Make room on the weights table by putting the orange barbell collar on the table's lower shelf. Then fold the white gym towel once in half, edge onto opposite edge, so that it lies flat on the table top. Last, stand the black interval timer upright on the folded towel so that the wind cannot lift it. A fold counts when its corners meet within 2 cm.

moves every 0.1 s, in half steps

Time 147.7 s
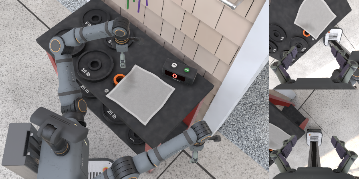C562 R560819345500600500502500400106e489785313 L483799453500600500502500400106e411780455

R495498496 L498498497
R495496496 L498496497
R495490496e501494502 L498490497e503490500
R495482496e500482500 L498480497e503482500
R495470496e500468500 L496468498e503470500
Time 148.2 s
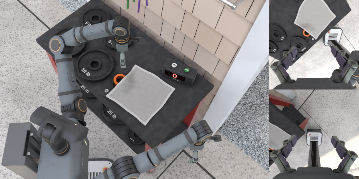C562 R560818345500600500502500400106e489784313 L484798453500600500502500400106e411779455

R495460496e501462502 L496458498e503460500
R495448496e506460501 L496448498e502448499
R495438496e510468500 L499438498e501436494
R496434495e513472500 L499432498e500428490
R496436495e510466500 L498432497e501430492
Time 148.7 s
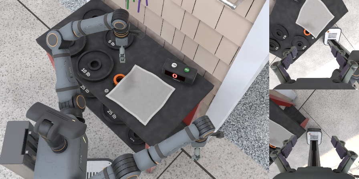C562 R560806345500600500502500400106e490776313 L483786453500600500502500400106e411768454

R496438495e506456501 L498434497e501434494
R495436496e503448500 L498436497e500436497
R493438498e501444502 L496438498e502438499
R494440499e500442500 L496440498e503440500
R495442496e500442500 L498440497e503442500
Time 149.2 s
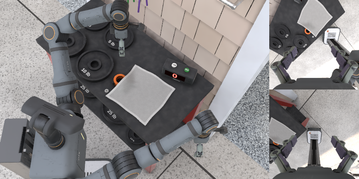C562 R560794345500600500502500400106e491766313 L483774453500600500502500400106e411755454

R495440496e500440500 L498440497e503440500
R495440496e500442500 L498438497e502440499
R495438496e500442500 L498438497e502438499
R495438496e500442500 L496438498e502438499
R495438496e500442500 L496438498e502438499
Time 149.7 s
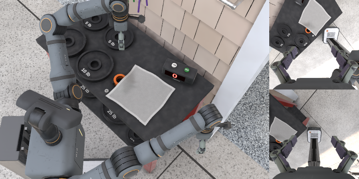C562 R560782345500600500502500400106e491753313 L484762453500600500502500400106e411742454

R495440496e500442500 L498438497e502440499
R495440496e500440500 L498438497e502440499
R495438496e500444500 L498436497e503436498
R495440496e500442500 L498438497e502440499
R495440496e500442500 L498438497e502438499
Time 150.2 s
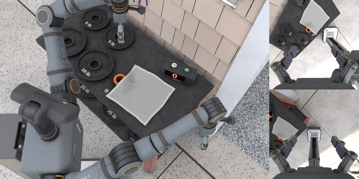C562 R560769345500600500502500400106e491741313 L484749453500600500502500400106e411730454

R495440496e500440500 L498440497e503440500
R495438496e500442500 L496438498e502438499
R494438495e500442500 L496438498e502440499
R494440495e500442500 L496438498e502440499
R494442495e500442500 L498440497e503440500
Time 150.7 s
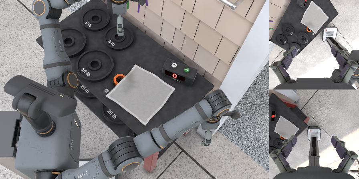C562 R560756345500600500502500400106e491728313 L483736453500600500502500400106e411718454

R494446495e496432501 L498444497e504446505
R495454496e490420500 L498452497e506458511
R494464495e490434500 L496462498e505468509
R495474496e494460499 L496474498e504478505
hold
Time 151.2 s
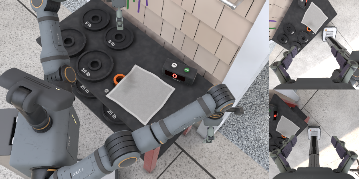C562 R560749345500600500502500400106e489714313 L483728453500600500502500400106e411710456

R495492496
hold
hold
hold
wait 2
L503502500
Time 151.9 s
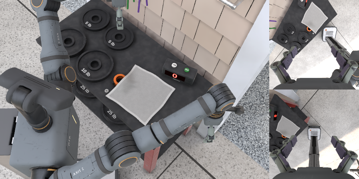C562 R561748345500600500502500400106e489714313 L483728453500600500502500400106e411709456

R494498495 L519518505499500498500
L544544514497498500500
L570578524494496499500
L591616536492492499500
L604656546490490500500
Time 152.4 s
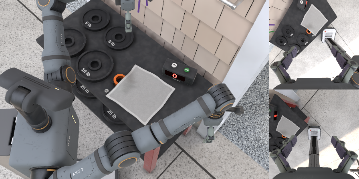C562 R560748345500600500502500400106e489714313 L493739457500600497504497400106e418713459

L605696553490488500500
L591736558493484501500
L565770561494482502500
L530796561496478505500e535634526
L487812558501478507500e517636515
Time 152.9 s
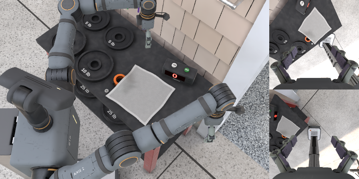C562 R561748345500600500502500400106e489714313 L511781468498599490514490401106e431734466

L443812554503478510500e492636506
L403800548507478512500
L372772541510480513500
L355736532510484513500
L353692523510488513500
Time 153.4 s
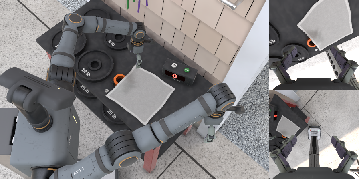C562 R561748345500600500502500400106e489714313 L494847479490599491530494405106e427758466

L369646514509490511500
L398598509507494509500
L436554502
L467522500
hold
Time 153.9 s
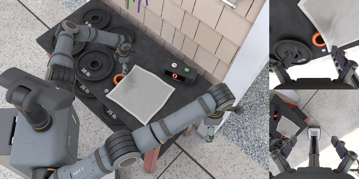C562 R561748345500600500502500400106e489714313 L476869481485599494535499406106e420766463

hold
hold
hold
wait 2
L495492496
L494490495
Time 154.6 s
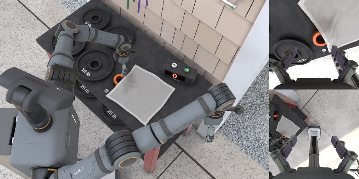C562 R561748345500600500502500400106e489714313 L475869482485599494535500406106e420766464

hold
hold
hold
hold
L495508496500500500460
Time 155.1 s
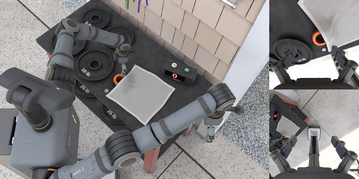C562 R561748345500600500502500400106e489714313 L475868481485599494534500406106e421764464

L494520495500500500460
L492532493500502500460
L492538493
L494540492503502500460
L494540492501502502460
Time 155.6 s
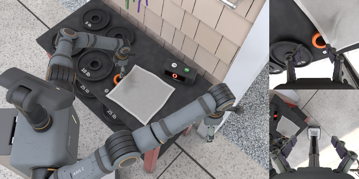C562 R561748345500600500502500400106e489714313 L474876481484599494534500406068e418775460

L492538493501502502460
L491538495500502500472
L491538495
L492538496502500499500
L492536496
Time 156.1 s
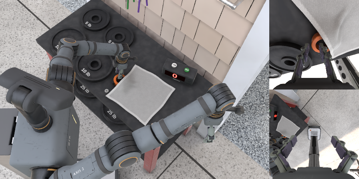C562 R561748345500600500502500400106e489714313 L473884480484599494533500406032e418785455

L492532496
L493520498
hold
hold
L498498497500500500477
hold
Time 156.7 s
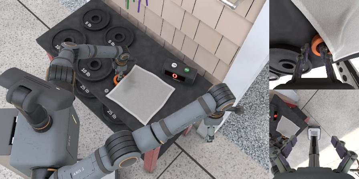C562 R561748345500600500502500400106e489714313 L472888480484599495533500406032e418789452

hold
hold
hold
hold
hold
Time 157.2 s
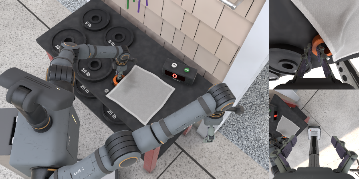C562 R561748345500600500502500400106e489714313 L472888480484599495533500406015e418790452

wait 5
L499498498
hold
hold
hold
L494496505
L487494513
L479490522
L477484526
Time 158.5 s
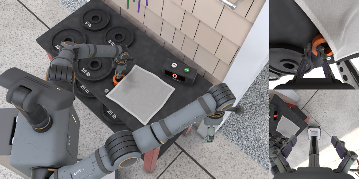C562 R561748345500600500502500400106e489714313 L471888481484599494533500406015e418789453

L474476528
L475466527
L476456524
L480448520
L484448515
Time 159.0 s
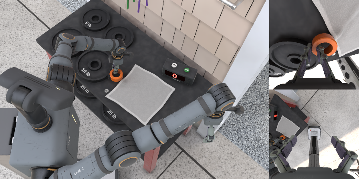C562 R561748345500600500502500400106e489714313 L466882487484599495533500406015e416779458

L490452510
L492466503
hold
hold
hold
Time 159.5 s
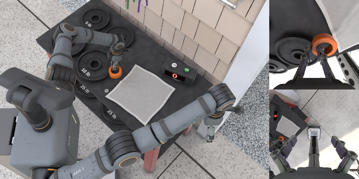C562 R561748345500600500502500400106e489714313 L465876489484599495533500406015e417769462

hold
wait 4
L499488488498498497500
L502484473495492496500
L507486441488484494500
L514494408479476493500
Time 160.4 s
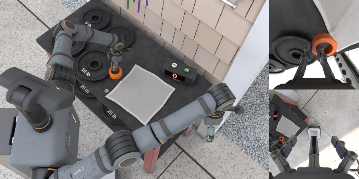C562 R561748345500600500502500400106e489714313 L466875485486599492536497407015e418765464

L517500382473470491500
L518504367468466492500
L516504361467464493500
L516504358468464495500
L513502358468464495500
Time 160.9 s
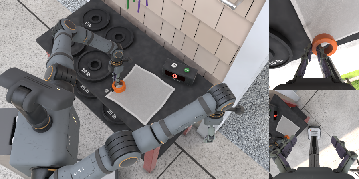C562 R561748345500600500502500400106e489714313 L470876460495595470556478420015e416764464

L513500358468464495500
L513498358466464496500
L513498358469466496500
L509498356471466495500
L505500357474466492500
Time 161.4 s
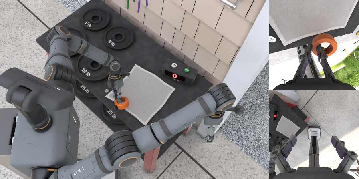C562 R561748345500600500502500400106e489714313 L473877431508587451572461443015e409772460

L495506360480464488500
L485514364486462483500
L471522375497460480500
L458528388503460478500
L449530403506462482500
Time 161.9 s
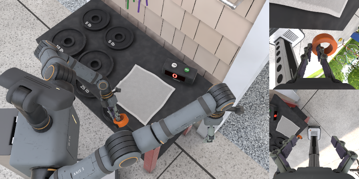C562 R561748345500600500502500400106e489714313 L470881405531581449579449466015e391784446

L446530418507464489500
L454524437504472499500
L463520455502478503500
L478512474
hold
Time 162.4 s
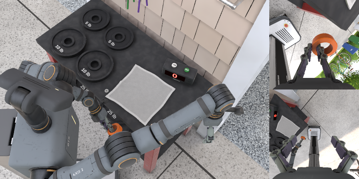C562 R560748345500600500502500400106e489715313 L462887392542581460583447481015e375790425

hold
hold
hold
hold
hold
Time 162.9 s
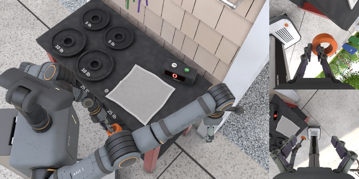C562 R560748345500600500502500400106e489715313 L461887392542581460583448481015e374790424

hold
L500500497
hold
hold
L499498498
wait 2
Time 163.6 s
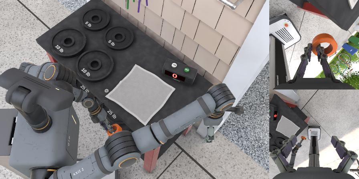C562 R560748345500600500502500400106e489715313 L461887391542581460583448481015e374790423

R495500496
R495504496e499502498 L499504498
R495512496e500512500 L499510498e501514502
R496520495e500524500 L499520498e501522502
R496528495e502534499 L499528498e500530503
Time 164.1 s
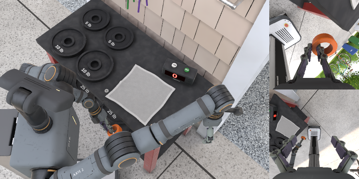C562 R560750345500600500502500400106e489716313 L461890392542581460583448481015e375792423

R496536495e502542499 L499536498e501538502
R495546496e500548500 L499544498e501546502
R495552496e497548500 L499550498e500554500
R495560496e498552501 L499558498e502560496
R495564496e500558500 L499564498e502562493
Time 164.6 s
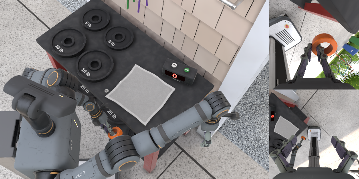C562 R560759345500600500502500400106e489724313 L462899392542581460583448481015e375801423

R495566496e503564500 L499564498e502564493
R495564496e503564500 L497562500e500562497
R495562496e503564500 L497560500e502560499
R495558496e503562500 L497558500e500558500
R495558496e503562500 L496558498e502560499
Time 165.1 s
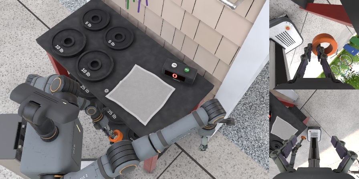C562 R560774345499600500502500400106e489737313 L462913392542581460583448481015e375815422

R495558496e503562500 L499558498e500560500
R495558496e503562500 L499558498e500560500
R496558495e503562500 L499556498e500560500
R496558495e503562500 L499558498e500560500
R495560496e503562500 L499558498e500560500
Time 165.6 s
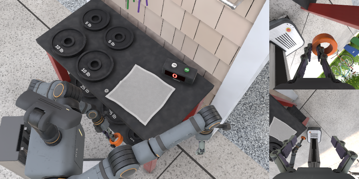C562 R560786345500600500502500400106e489749313 L462926392542581460583448481015e375827422

R495560496e503564500 L499560498e502560499
R495558496e503562500 L499556498e501558502
R495558496e502562499 L497556500e501558502
R495558496e503562500 L497556500e501558502
R495560496e503562500 L499560498e502560499
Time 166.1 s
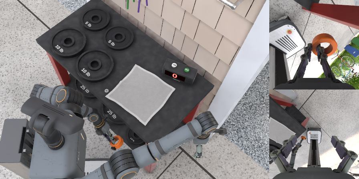C562 R560799345499600500502500400106e489762313 L461938392542581460583448481015e375839423

R495560496e503564500 L499560498e500562497
R495558496e502562499 L499556498e500560500
R495558496e502562499 L499556498e501558502
R496558498e502562499 L499556498e501558502
R496558498e502562499 L499558498e500560500
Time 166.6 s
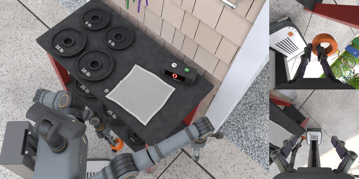C562 R560811345499600500502500400106e489774313 L461951391542581460583448481015e375852422

R498562497e503564500 L499560498e502562499
R496560495e503562500 L499560498e502560499
R496562495e503564500 L499560498e502562499
R495558496e502562499 L500556500e501558502
R495558496e500562500 L498556501e501558502
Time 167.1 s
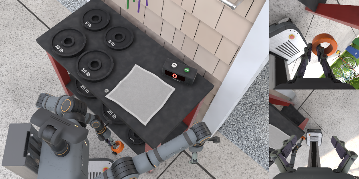C562 R560823345499600500502500400106e489787313 L461962391542581460583448481015e375865422

R496558498e503562500 L498558501e501560502
R496558498e502562499 L497558500e500560500
R496560498e503562500 L499560498e500560497
R495558496e502562499 L499556498e500560500
R495558496e502562499 L499556498e500560500
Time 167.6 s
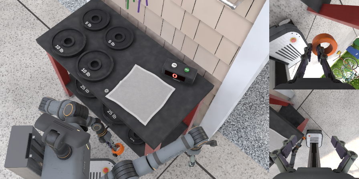C562 R560836345499600500502500400106e489799313 L461976392542581460583448481015e375877422

R496554495e502560499 L499554498e500558503
R498550497e500558500 L499550498e499554506
R498544497e504562499 L500542500e499548508
R496536498e504552499 L500534500e501540507
R496528498e503540500 L500526500e501530504
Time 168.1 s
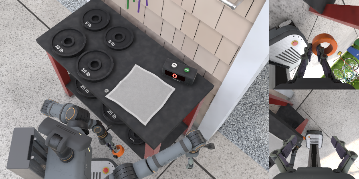C562 R560845345500600500502500400106e489811313 L461985392542581460583448481015e375887423

R498518497e502524499 L499518498e500522500
Re500514500 Le500512500
hold
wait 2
R496502498e500506500 L500502500
R496514498e500516500 L500512500e500516500
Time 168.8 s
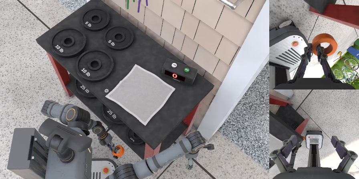C562 R560848345500600500502500400106e489814313 L461987391542581460583448481015e375890424

R496530498e500532500 L500528500e500532500
R496548498e497540500 L499546498e500548497
R498562497e498552501 L499562498e501562492
R498566497e500558500 L499566498e501566492
R498564497e503562500 L500564500e502564496
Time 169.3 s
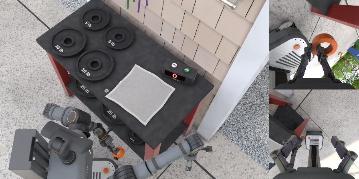C562 R560858345500600500502500400106e489822313 L461997391542581460583448481015e375899423

R496560498e503562500 L500558500e502560499
R496560498e503562500 L499558498e502560499
R496558498e500560500 L499556498e500558500
R496552498e500558500 L499552498e500556503
R498540497e504558499 L498540501e499544511
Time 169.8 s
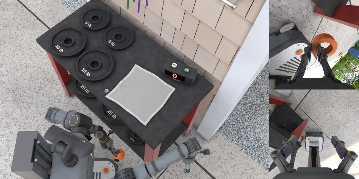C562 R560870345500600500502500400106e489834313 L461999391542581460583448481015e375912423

Re504540499 Le497528510
hold
hold
L499500498
hold
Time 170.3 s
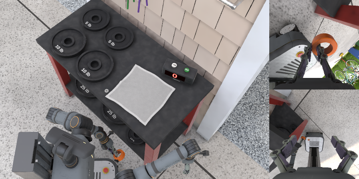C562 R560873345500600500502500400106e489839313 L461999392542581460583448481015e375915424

hold
R496500498
L508496501497498500500
L523494507494496502500
L548492516488490507500
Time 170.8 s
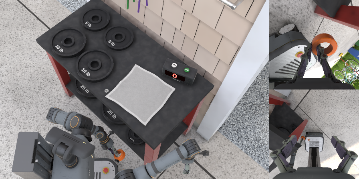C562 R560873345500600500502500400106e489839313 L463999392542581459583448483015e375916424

L575490525483484514500
L598490535481478518500
L612488547480476520500
L617488556485474519500
L620488563489474519500
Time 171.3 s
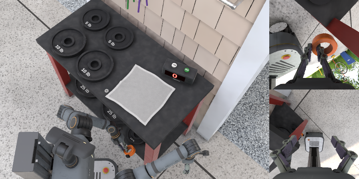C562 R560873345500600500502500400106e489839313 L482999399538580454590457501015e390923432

L617490569495474519500
L615492573498472520500
L613498574503472520500
L612502575506470521500
L611512574510470523500
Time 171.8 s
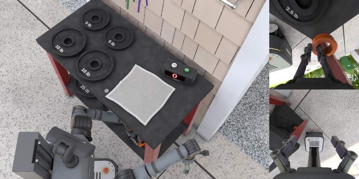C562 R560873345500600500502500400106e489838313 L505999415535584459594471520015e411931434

L606522567515468526500
L596534552519472531500
L583544529521476534500
L568552500524484537500
L552562469525494536500
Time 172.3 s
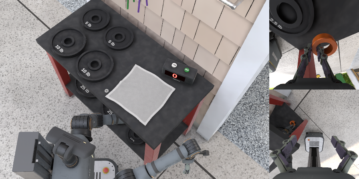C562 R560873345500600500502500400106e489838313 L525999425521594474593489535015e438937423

L535566457522500531500
L518568461516504521500
L506560475
L500550487
L498532494503502500500
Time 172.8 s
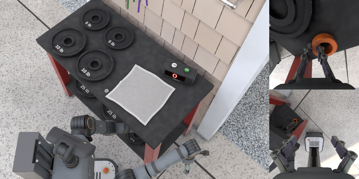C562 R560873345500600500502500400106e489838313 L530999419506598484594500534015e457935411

L498516497
hold
hold
hold
L497502500500500500515
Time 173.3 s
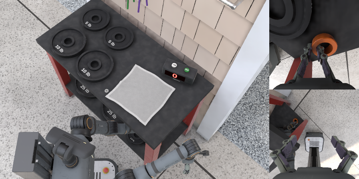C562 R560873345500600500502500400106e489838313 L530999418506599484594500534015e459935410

hold
hold
hold
L499494498
L500484500
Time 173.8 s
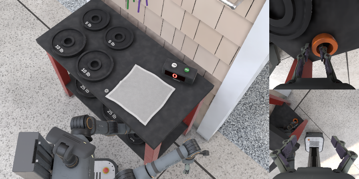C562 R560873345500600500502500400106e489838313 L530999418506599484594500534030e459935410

L500472503499500498500
L497448510498498494500
L494430518495496491500
L482422529488496481500
L468424537483500472500
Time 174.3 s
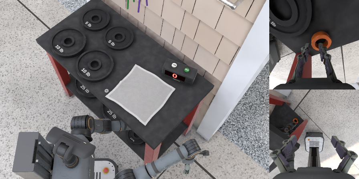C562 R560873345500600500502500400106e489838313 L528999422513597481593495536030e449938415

L450432527479506466500
L435438505479514463500
L418448476477522464500
L406456451480526468500
L396468434482530471500
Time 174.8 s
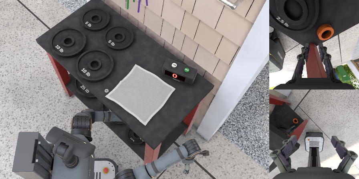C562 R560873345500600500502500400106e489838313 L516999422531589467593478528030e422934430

L391478425488530474500
L387488423492530476500
L387494423496528478500
L385500427500528480500
L383502429502526480500
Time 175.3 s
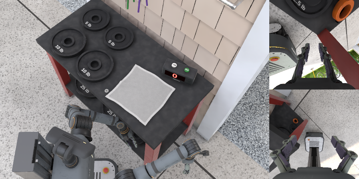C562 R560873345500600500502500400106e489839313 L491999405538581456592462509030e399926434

L381506435507526479500
L381506438511526479500
L384506449517526479500
L392506455521524481500
L414506468519520485500
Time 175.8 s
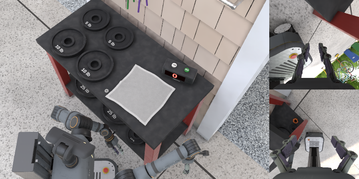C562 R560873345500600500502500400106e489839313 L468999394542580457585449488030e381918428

L438504480514514489500
L464502490509508493500
hold
L495498496502502499500
L499498498
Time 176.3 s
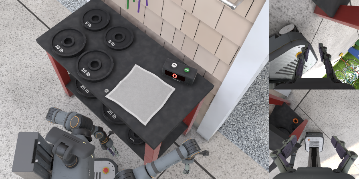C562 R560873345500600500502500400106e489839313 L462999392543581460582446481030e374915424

hold
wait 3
L501498502
hold
hold
hold
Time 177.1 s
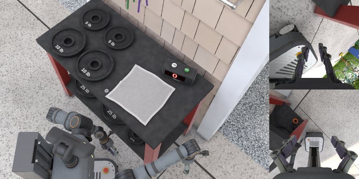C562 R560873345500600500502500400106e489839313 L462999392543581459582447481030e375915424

hold
R498496497
R498492497e502498499 L499492498
R498484497e502490499 L499484498e501488502
R496476498e500478500 L499476498e501478502
R496466498e500470500 L500468500e501470502
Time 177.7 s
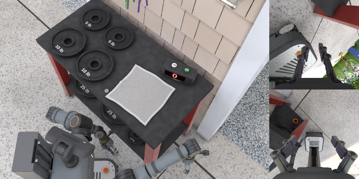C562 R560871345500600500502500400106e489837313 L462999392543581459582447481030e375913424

R497458500e500462500 L500458500e502460499
R499450498e503454500 L500450500e502450499
R499442498e504452499 L499442498e501444502
R498434497e510462500 L499434498e499438506
R498430497e512466499 L499428498e500434510
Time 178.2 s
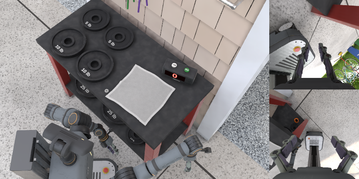C562 R560859345500600500502500400106e489828313 L462998392543581459582447481030e375903425

R498432497e508460501 L499432498e499436508
R498436497e504452499 L499436498e501438504
R496436498e503446500 L499436498e501440504
R496438498e500442500 L499438498e501440502
R497440500e500440500 L500440500e501442502
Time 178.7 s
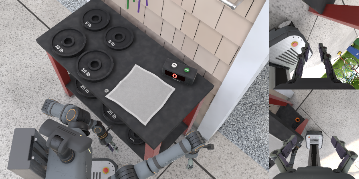C562 R560846345500600500502500400106e491819313 L462985392543581459582447481030e375890426

R497440500e500440500 L500440500e500442500
R499440498e500440500 L500440500e501442502
R498438497e500440500 L499438498e500442500
R498438497e500440500 L499438498e501440502
R498436497e500440500 L499438498e501440502
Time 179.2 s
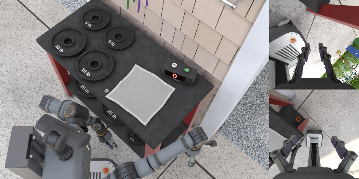C562 R560834345500600500502500400106e491806313 L462973392543581459582447481030e375878425

R498436497e500442500 L499436498e500440503
R498436497e500442500 L499436498e500440503
R498436497e500442500 L499436498e500440503
R496440498e500438500 L499440498e500442500
R496440498e500440500 L499440498e500442500
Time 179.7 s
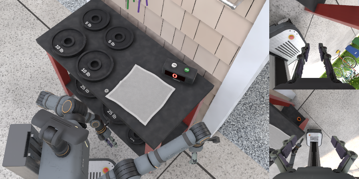C562 R560821345500600500502500400106e491794313 L462960392543581459582447481030e375865426

R496440498e500440500 L499440498e501442502
R498438497e500442500 L499438498e501442502
R498440497e500442500 L499438498e501442502
R498440497e500440500 L499440498e501442502
R496438498e500444500 L499438498e501442502
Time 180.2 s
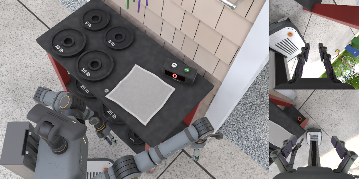C562 R560809345500600500502500400106e491781313 L462948392543581459582447481030e375853425

R496438498e500442500 L499440498e501442502
R496438498e500444500 L499438498e501442502
R498440497e500442500 L499440498e501442502
R498440497e500438500 L499440498e501442502
R498440497e499438498 L499440498e501442502
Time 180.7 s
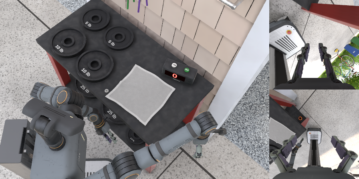C562 R560797345500600500502500400106e491769313 L462936392543581459582447481030e375840425

R498438497e500440500 L499438498e501442502
R496438498e500442500 L499438498e501440502
R496440498e500440500 L499440498e501442502
R496444498e496432501 L499446498e502446496
R498452497e487418500 L499452498e503452490
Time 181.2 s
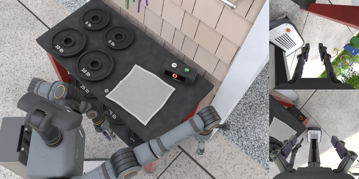C562 R560785345500600500502500400106e490756313 L462924392543581459582447481030e375828425

R496460495e490432500 L499460498e502460493
R496470495e494452499 L497470500e502470496
R495480496e499478498 L499480498
L500488500
hold
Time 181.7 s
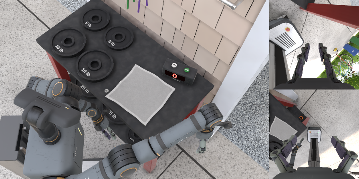C562 R560781345500600500502500400106e489746313 L462919392543581459582447481030e375822424

hold
hold
L499496496
R496496495 L505490491502506499500
L516482485504512499500
L532470475509522498500
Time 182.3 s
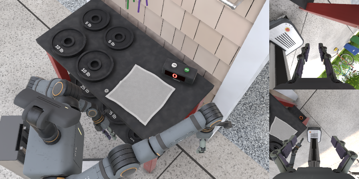C562 R560780345500600500502500400106e489747313 L463918391542581459582446478030e375823424

L544456468513530497500
L559440465519538498500
L567426463523540497500
L574410468524540499500
L575400472527540499500
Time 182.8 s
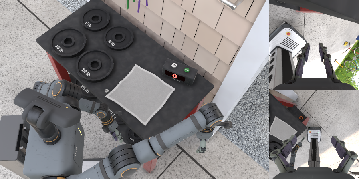C562 R560780345500600500502500400106e489747313 L475906384533586460572450452030e380830420

L574396481527540499500
L568400490527540499500
L564410501527538499500
L559422510526538498500
L556438520528538496500
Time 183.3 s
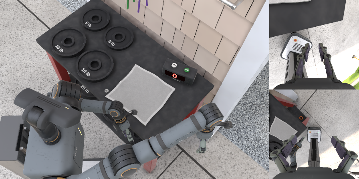C562 R560780345500600500502500400106e489747313 L489887383524592470555461426030e396843413

L555454528528540496500
L557466537530538497500
L557474544530538497500
L559478550532536495500
L560482557533534497500
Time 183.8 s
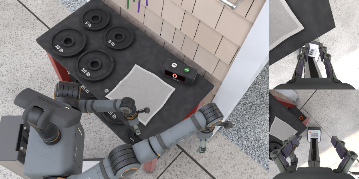C562 R561780345500600500502500400106e489747313 L500880390520596482533476409030e413849410

L558486561533532497500
L555488561532530498500
L543490552527524499500
L532492541520516500500
L518494524513508500500
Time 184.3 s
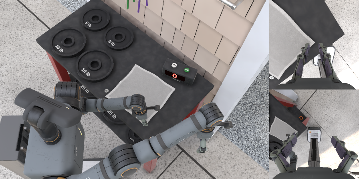C562 R561780345500600500502500400106e489746313 L512878403518598499511497401030e425850411

L509496511507504499500
hold
hold
hold
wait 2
L496498498
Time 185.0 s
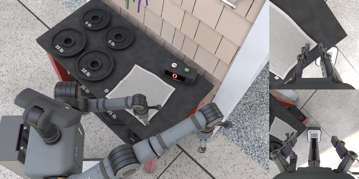C562 R561780345500600500502500400106e489746313 L513878404518598502510500400030e427850410

hold
hold
hold
L496514495
L496532495
L495550494
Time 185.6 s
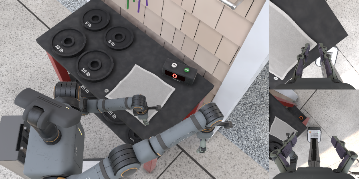C562 R561780345500600500502500400106e489746313 L513880404518598502510500400030e426850409

L498556494501502502500
L498550494
L498538497500502500492
L496522501500500500500
L496510505500500500485
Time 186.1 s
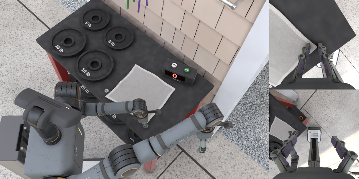C562 R561780345500600500502500400106e489746313 L513890403517598501509500400022e423851406

L498502507
L498498507500500500492
L498498507
L498498507500500500495
L498498507
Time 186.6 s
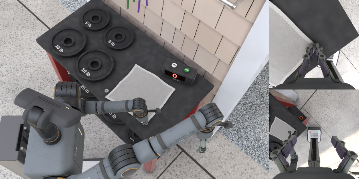C562 R561780345500600500502500400106e489746313 L512890405517599501509500400002e423851408

L498498507
hold
hold
hold
hold
L499480498500500500523
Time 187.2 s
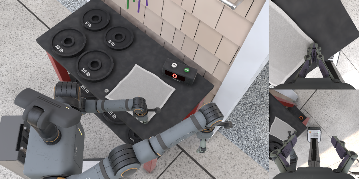C562 R561780345500600500502500400106e489746313 L512890406517599501509500400000e423850410

L499462498500500500528
L500442500
L497434500500500500527
L497438500
L497450500
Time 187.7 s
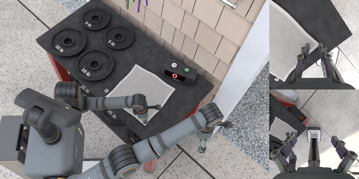C562 R561780345500600500502500400106e489746313 L512880406517598501509500400030e425849413

L499468498
hold
hold
hold
hold
L499510496
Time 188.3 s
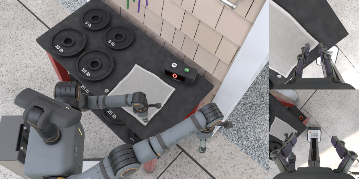C562 R561780345500600500502500400106e489746313 L512877406517599501509500400030e427849415

L501524492
L500542487
L501554482
L501556484
L500550487
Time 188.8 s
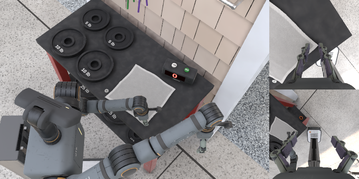C562 R561780345500600500502500400106e489746313 L513885404517599501509500400030e425851408

L498538494
L498528497500500500492
L498516501
L498508504500500500485
L496504505
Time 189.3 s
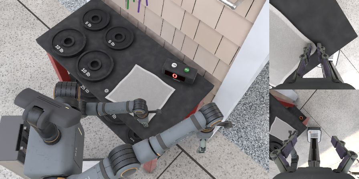C562 R560780345500600500502500400106e489746313 L513890404517599501509500400019e424851406

L496502505500500500493
L496502508
L496502508500500500495
L497502510
L497502510
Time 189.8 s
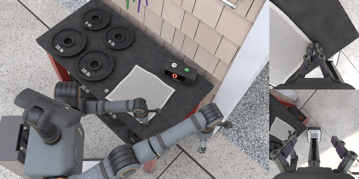C562 R560780345500600500502500400106e489747313 L513891405517599501508500400004e424851409

hold
hold
L498502501500500500490
hold
hold
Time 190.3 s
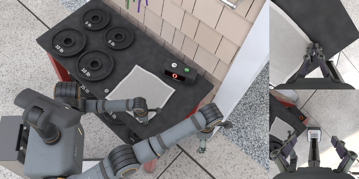C562 R560780345500600500502500400106e489747313 L513891406517599501509500400003e424850410

L500484503502506499500
L503466508503514498500
L511438514504526495500
L518416519504536495500
L521404524505544496500
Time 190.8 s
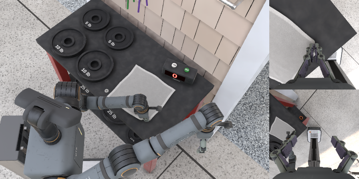C562 R561780345500600500502500400106e489747313 L515883408519598501497502400003e425849416

L525404529506548495500
L529414533506550495500
R495500496 L531424537505550496500
L534438540506550498500
L536448543507550499500
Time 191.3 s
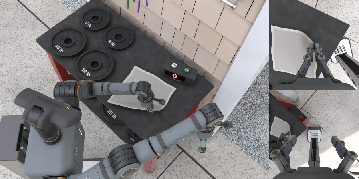C562 R561780345500600500502500400106e489746313 L521866415521598498463506407003e434840432

L538462546507550499500
L541472549510550500500
L543486552510550500500
L546494556511550501500
L548506559513550500500
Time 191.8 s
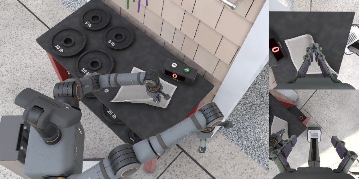C562 R561780345500600500502500400106e489746313 L530861426519598496433510426003e443834438

L550516560513550500500
L552528563516548501500
L553536565517548499500
L554544567520548500500
L556552568520548500500
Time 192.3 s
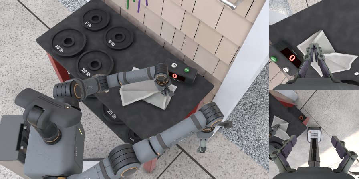C562 R561780345500600500502500400106e489746313 L541867440517599499412514455003e453833434

L556556568522546498500
L552558566520542497500
L543550555518534496500
L532540541515526496500
L518524524
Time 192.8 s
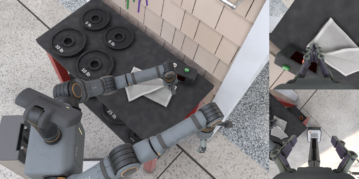C562 R561780345500600500502500400106e489746313 L551878453518598505403518483003e462831430

hold
hold
hold
hold
hold
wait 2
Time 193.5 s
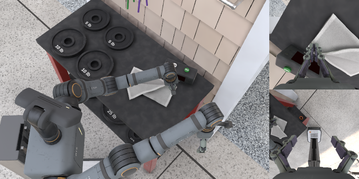C562 R561780345500600500502500400106e489746313 L552880454519598507403520486003e462831430

L506496505
L514496512
L520496520
L520496520500502500513
L517496512
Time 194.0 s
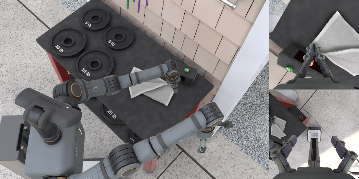C562 R561780345500600500502500400106e489746313 L556880457518598507403519486003e466828429

L515496506502500499531
L517494502502500499500
L524494502502500499539
L532494503
L541496504500500500521
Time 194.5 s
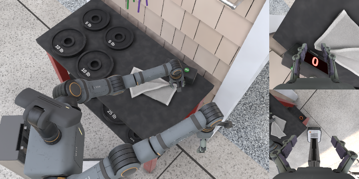C562 R561780345500600500502500400106e489746313 L561880459519598507403520486055e472824427

L538502503
L531508501
L520520500
L512528499
L506528498502500499500
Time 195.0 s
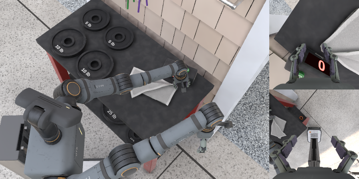C562 R561780345500600500502500400106e489746313 L567884459518598506403519486055e482815424

hold
L499492498
L495470494
L489462483496496498500
L483468468490492500500
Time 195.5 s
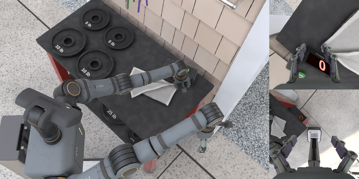C562 R561780345500600500502500400106e489746313 L567882458519598506403520485055e482815424

L469474453481482502500
L452474441475474504500
L423476443474466505500
L398478450476462508494
L376484468481458512500
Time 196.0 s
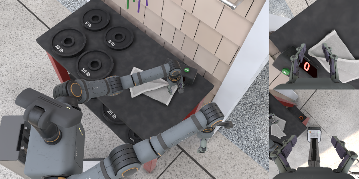C562 R561780345499600500502500400106e489746313 L555877448516599495408514463055e469827428

L363490480488456514489
L357494492495454516500
L355496499499452518494
L354498502504452518500
L356500503508454519494
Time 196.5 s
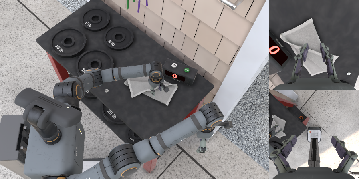C562 R561780345500600500502500400106e489746313 L526877447508600498425505435038e443831442

L358500499510454520500
L361502494510456520496
L366504485510456520500
L374506479509458518500
L398506473505466516500
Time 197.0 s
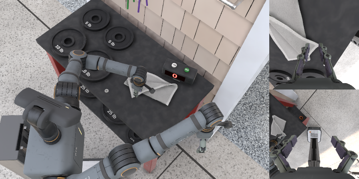C562 R560780345500600500502500400106e489746313 L500878445495600507447503415030e424814457

L423506473501474514500
L454502480
hold
hold
hold
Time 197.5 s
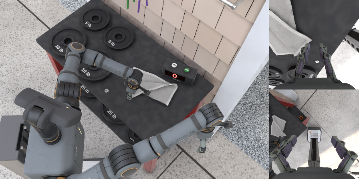C562 R561780345500600500502500400106e489747313 L493879442490599506455500411030e422804462

hold
hold
hold
L496496501
hold
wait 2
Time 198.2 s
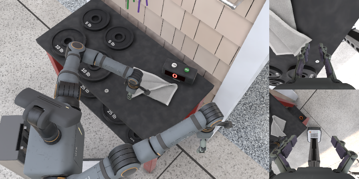C562 R561780345500600500502500400106e489746313 L492879442490599505455500411030e422803462

hold
L497512510500498500500
L500528520
L502548529500496500500
L503556530500496500500
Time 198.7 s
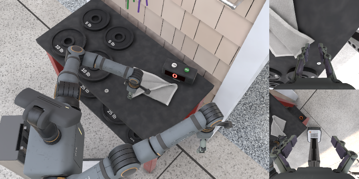C562 R561780345500600500502500400106e489746313 L493883445489599505456500410030e421808460

L500554520
L499542511502498499492
L498526504
L499510506502500499485
L499502506
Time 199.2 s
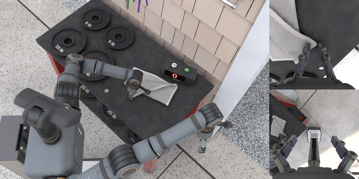C562 R560780345500600500502500400106e489746313 L493890448490599505457500410020e420818455

L501502507500500500490
L502502506500500500492
L503502508500500500492
L502502506500500500492
L501502507500500500494
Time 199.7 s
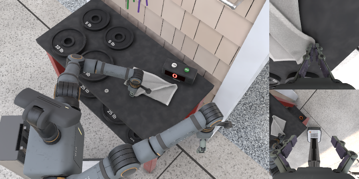C562 R560780345500600500502500400106e489747313 L494891450489599505457500410005e421818454

hold
hold
L498500501
hold
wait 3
L499486508498496501500
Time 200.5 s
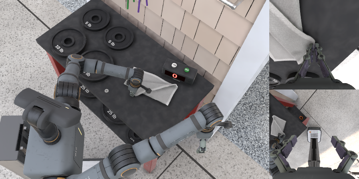C562 R560780345500600500502500400106e489747313 L494891450489599505457500410004e421818454

L501468517500490503500
L501442534499482506500
L503422546501474507500
L502412562499468508500
L504416573501462507500
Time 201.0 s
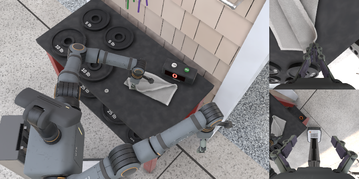C562 R561780345500600500502500400106e489746313 L495880458485599503469498405004e424806461

L504432583499456506500
L504454590500452500500
L504484593502452496500
L504510596504454492500
L502534590506456488500
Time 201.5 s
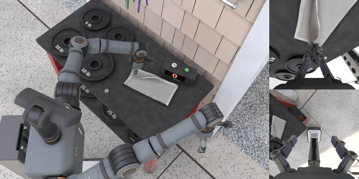C562 R561780345500600500502500400106e489746313 L497873478486599498504498400004e427796464

L501546583507460487500
L499546564507468487500
L498536547507476489500
L498522527507486492500
hold
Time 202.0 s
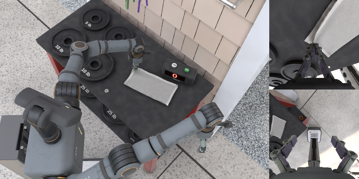C562 R561780345500600500502500400106e489746313 L498881490493600499523501403004e428803462

hold
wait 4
L496496495
hold
hold
hold
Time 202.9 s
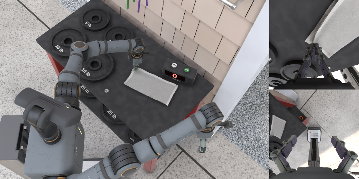C562 R561780345500600500502500400106e489746313 L498882490494600500524501403004e427803462

L488496501
L484496505500500500512
L483496508
L486496508500500500530
L489496516
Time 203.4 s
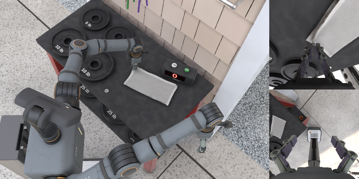C562 R561780345500600500502500400106e489746313 L496881491493600500523501403018e427800463

L488496524500500500532
L486498541
L483500554500500500510
L483504556
L483512549
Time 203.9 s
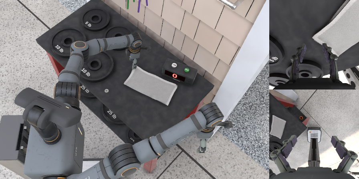C562 R561780345500600500502500400106e489746313 L494882500493600499523501403055e428803462

L487524538
L490536526
L493536513
L494530505
L496522501
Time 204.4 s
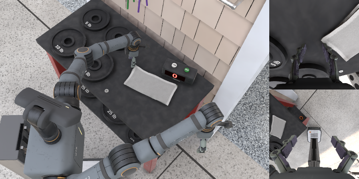C562 R561780345500600500502500400106e489746313 L492888506493600499523501403055e433810459

L497514500
L496508498
L496498498
L496476498
L498456497
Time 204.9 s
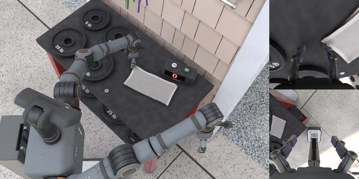C562 R561780345500600500502500400106e489746313 L492890506493600500523501403055e433811458

L499454496503506500500
L501466492504512502506
L507476487505524506500
L515478481507534509521
L525476470509542511500
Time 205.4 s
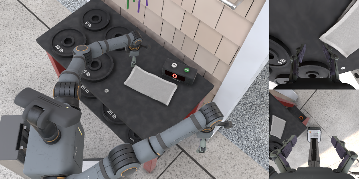C562 R560780345500600500502500400106e489746313 L493883505491600503513504401062e432808460

L533472464510544510528
L538470458510546510500
L542468452510546510515
L545468447510546510500
L550466443511546511512
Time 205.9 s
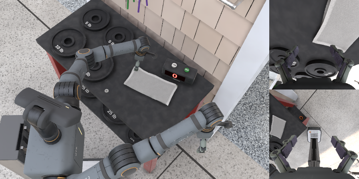C562 R561780345500600500502500400106e489746313 L502878497486598514480511403101e434812458

L553462438511548511500
L558460435511546511500
L558456432512546509500
L556454431511542507500
L546458442509534505500
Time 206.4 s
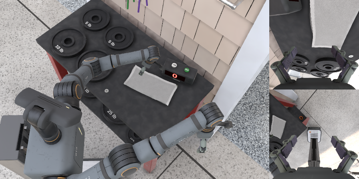C562 R561780345500600500502500400106e489746313 L514870484486595527448516416106e442821450

L534466456506524505500
L519478472504514505500
hold
hold
hold
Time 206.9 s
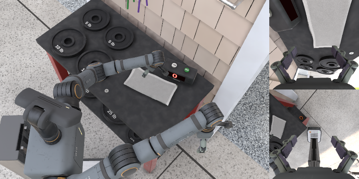C562 R561780345500600500502500400106e489746313 L519866478486594531439517423106e447824446

hold
L511492501498498494500
L528484503496496488500
L553470509492494481500
L573460512489492473500
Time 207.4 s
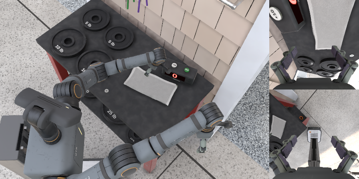C562 R561780345500600500502500400106e489746313 L524863480492596528442518421106e449824446

L592446514485490468500
L601438513483488465500
L606434509482486464500
L608432505480484462500
L602436504482484464500
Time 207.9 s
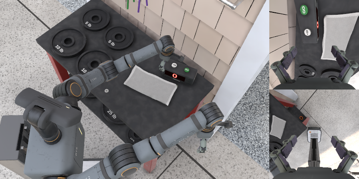C562 R561780345500600500502500400106e489746313 L543853482511598517453520414106e463817444

L595440505483486468500
L575452505486490473500
L554462504491494479500
L528476501
L510486500499498493500
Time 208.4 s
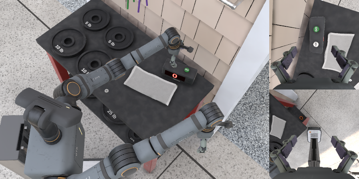C562 R561780345500600500502500400106e489746313 L559844484527596509462519409106e473808441

L502492499
hold
hold
hold
R494504495e499508498 L498502497
R492514496e500516500 L496512498e505512496
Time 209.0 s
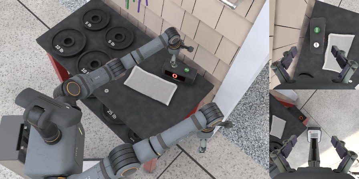C562 R561780345500600500502500400106e489746313 L559844484528596509463520409106e473808441

R492532496e500532500 L495530496e505528496
R492550496e500544500 L495548496e505542496
R494562495e503556500 L498558497e505552496
R494564495e503562500 L498560497e505554496
R494560495e504566499 L498556497e505554496
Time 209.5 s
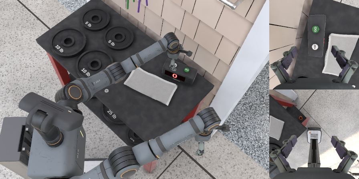C562 R561791345500600500502500400106e488753313 L559855484528596509463520409106e472817441

R491558495e506566501 L496556498e505554496
R491560495e506568501 L496556498e505554496
R491560495e504568499 L496554498e506554498
R492552496e504566499 L498546497e506552498
R494536495e507558499 L498530497e506538498
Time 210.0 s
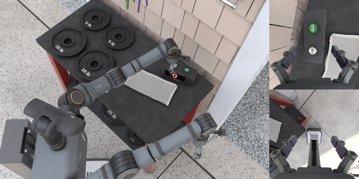C562 R561803345499600500502500400106e488765313 L559866484528596509463520409106e472829441

R494516495e507538499 Le506520498
Re504522499
hold
hold
hold
hold
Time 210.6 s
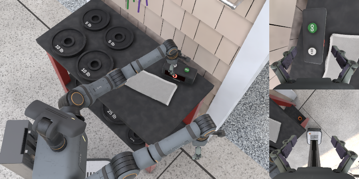C562 R561804345500600500502500400106e489769313 L559867484528596509463520409106e473832441

L502514499
L507530499501498502500
L511548501
L516556501
L515558503
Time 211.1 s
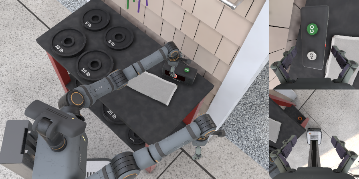C562 R561804345500600500502500400106e489770313 L561874484527596510464520409106e475832439

L515556503
L512552503
L508544501
L504528499
hold
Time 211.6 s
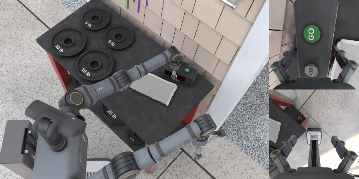C562 R561804345500600500502500400106e489770313 L564884485527596510464519409106e480828436

hold
L495496496502500499462
L495496496
hold
L495496496500500500500
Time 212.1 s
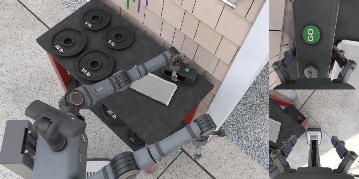C562 R561804345500600500502500400106e489770313 L565886486527596510464520409100e479829436

hold
hold
L496498498
hold
hold
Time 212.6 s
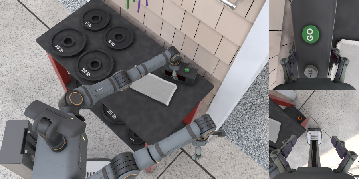C562 R561804345500600500502500400106e489770313 L564885485527596509463519409087e480827436

hold
L498496497
L496486495
L492474493
L488458494
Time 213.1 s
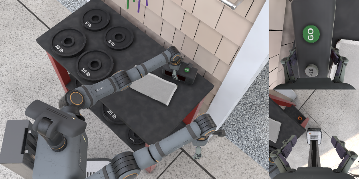C562 R561804345500600500502500400106e489770313 L564883485527596510463519409084e479829436

L479444493
L474434490
L470438488
L472446487
L480464490498502501500
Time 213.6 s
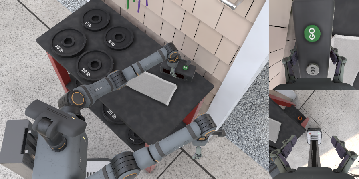C562 R561804345500600500502500400106e489770313 L560873483527596510463520409082e473833440

L488478494
hold
hold
hold
hold
R491494495e501500502 L495490496
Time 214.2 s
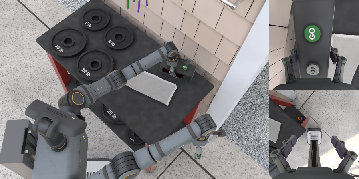C562 R561804345500600500502500400106e489770313 L559872483526596509463519409082e473833440

R491484495e503490500 L496478498e503482498
R491468495e503474500 L498462497e503466498
R491450495e508474501 L498442497e506450498
R491434495e516482501 L496428495e506440498
R492434493e516474501 L495426496e506438498
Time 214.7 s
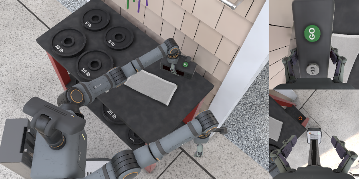C562 R561795345500600500502500400106e489765313 L559863483527596509463519409082e473827441

R492438493e510462500 L495430496e506436498
R492440493e503450500 L496434498e506436498
R492442496e501444502 L498434497e506438498
R491442495e500442500 L498434497e506438498
R491448495e496436501 L496440495e505442496
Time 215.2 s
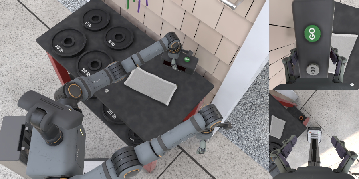C562 R561783345500600500502500400106e490754313 L559851483527596509463519409082e473814441

R491460495e490428500 L495454496e503450498
hold
hold
hold
hold
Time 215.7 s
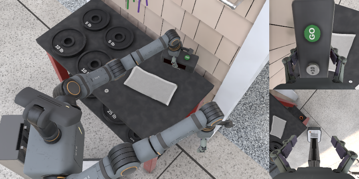C562 R561779345500600500502500400106e489744313 L559847483527596509463519409082e472808440

hold
hold
L483500491499500498500
L466512483497502500500
L443530476
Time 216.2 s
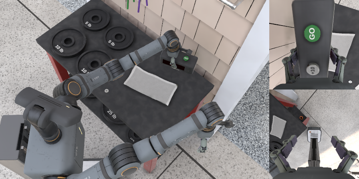C562 R561779345500600500502500400106e489745313 L557849482527596509462519409082e470810441

L424544468496504501500
L408554460494506502500
L399560455492508503500
L398562453491508505500
L396564452492508506500
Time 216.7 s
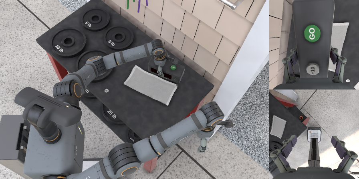C562 R561779345500600500502500400106e489745313 L539861474526596504458515410081e448817451

L399560455492506506500
L406556457492506506500
L422544465492506503500
L441532473494504502500
L464516483
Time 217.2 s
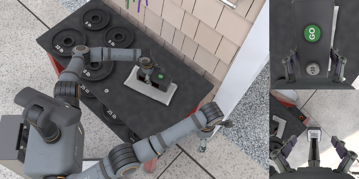C562 R561779345500600500502500400106e489745313 L523872467524597499455510411081e429808460

L480504490
L491496495498500501500
hold
hold
hold
hold
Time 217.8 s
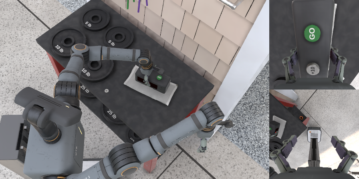C562 R561779345500600500502500400106e489745313 L522873466523597498455509411081e428806461

L494506499500500500500
L493518501498500501500
L493528501
L493530501498500501500
L494524499
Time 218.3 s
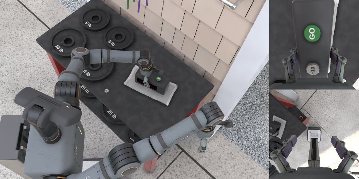C562 R561779345500600500502500400106e489745313 L521878467522598497454508411081e428810459

L496518498
hold
hold
L496496498
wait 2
L496496498500500500524
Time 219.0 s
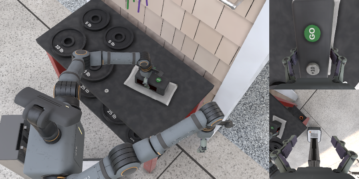C562 R561779345500600500502500400106e489745313 L521881467522598497454508411081e428813457

hold
hold
hold
hold
hold
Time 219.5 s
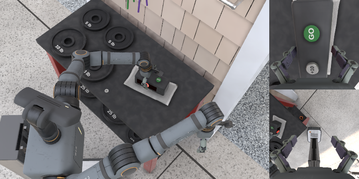C562 R561779345500600500502500400106e489745313 L521881467522598497454508411106e429813457

L496490498
L493476498501500502500
L489456499
L484438502501500504500
L482424504502500506500
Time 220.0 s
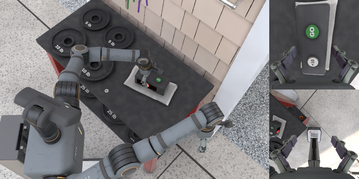C562 R561779345500600500502500400106e489745313 L520874467520598498454508411106e428807460

L483416501502500509500
L487410500502500509500
L492406499500502510500
L494412499500502510500
L494428499499502508500
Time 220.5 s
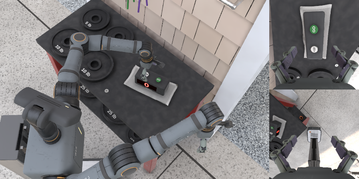C562 R561779345500600500502500400106e489745313 L519858467515599499454506412106e429790465

L494452499
L493474501500500503500
hold
hold
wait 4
L493498498
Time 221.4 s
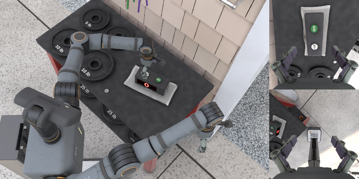C562 R561779345500600500502500400106e489745313 L519853468512599498453504412106e430788466

hold
hold
R494500495 L493496498
hold
hold
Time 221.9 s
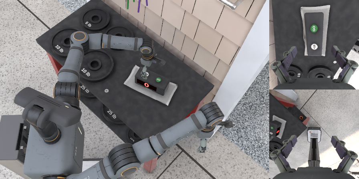C562 R561779345500600500502500400106e489745313 L519853468512599498453504412106e430788466

hold
L493496498500500500500
hold
hold
hold
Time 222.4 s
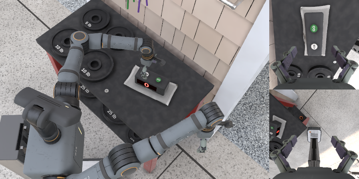C562 R561779345500600500502500400106e489745313 L519853467512599498453504412106e430788466

hold
hold
hold
hold
hold
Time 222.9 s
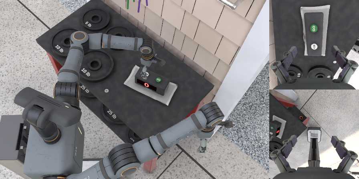C562 R561779345500600500502500400106e489745313 L519853467512599498453504412106e430788466

done
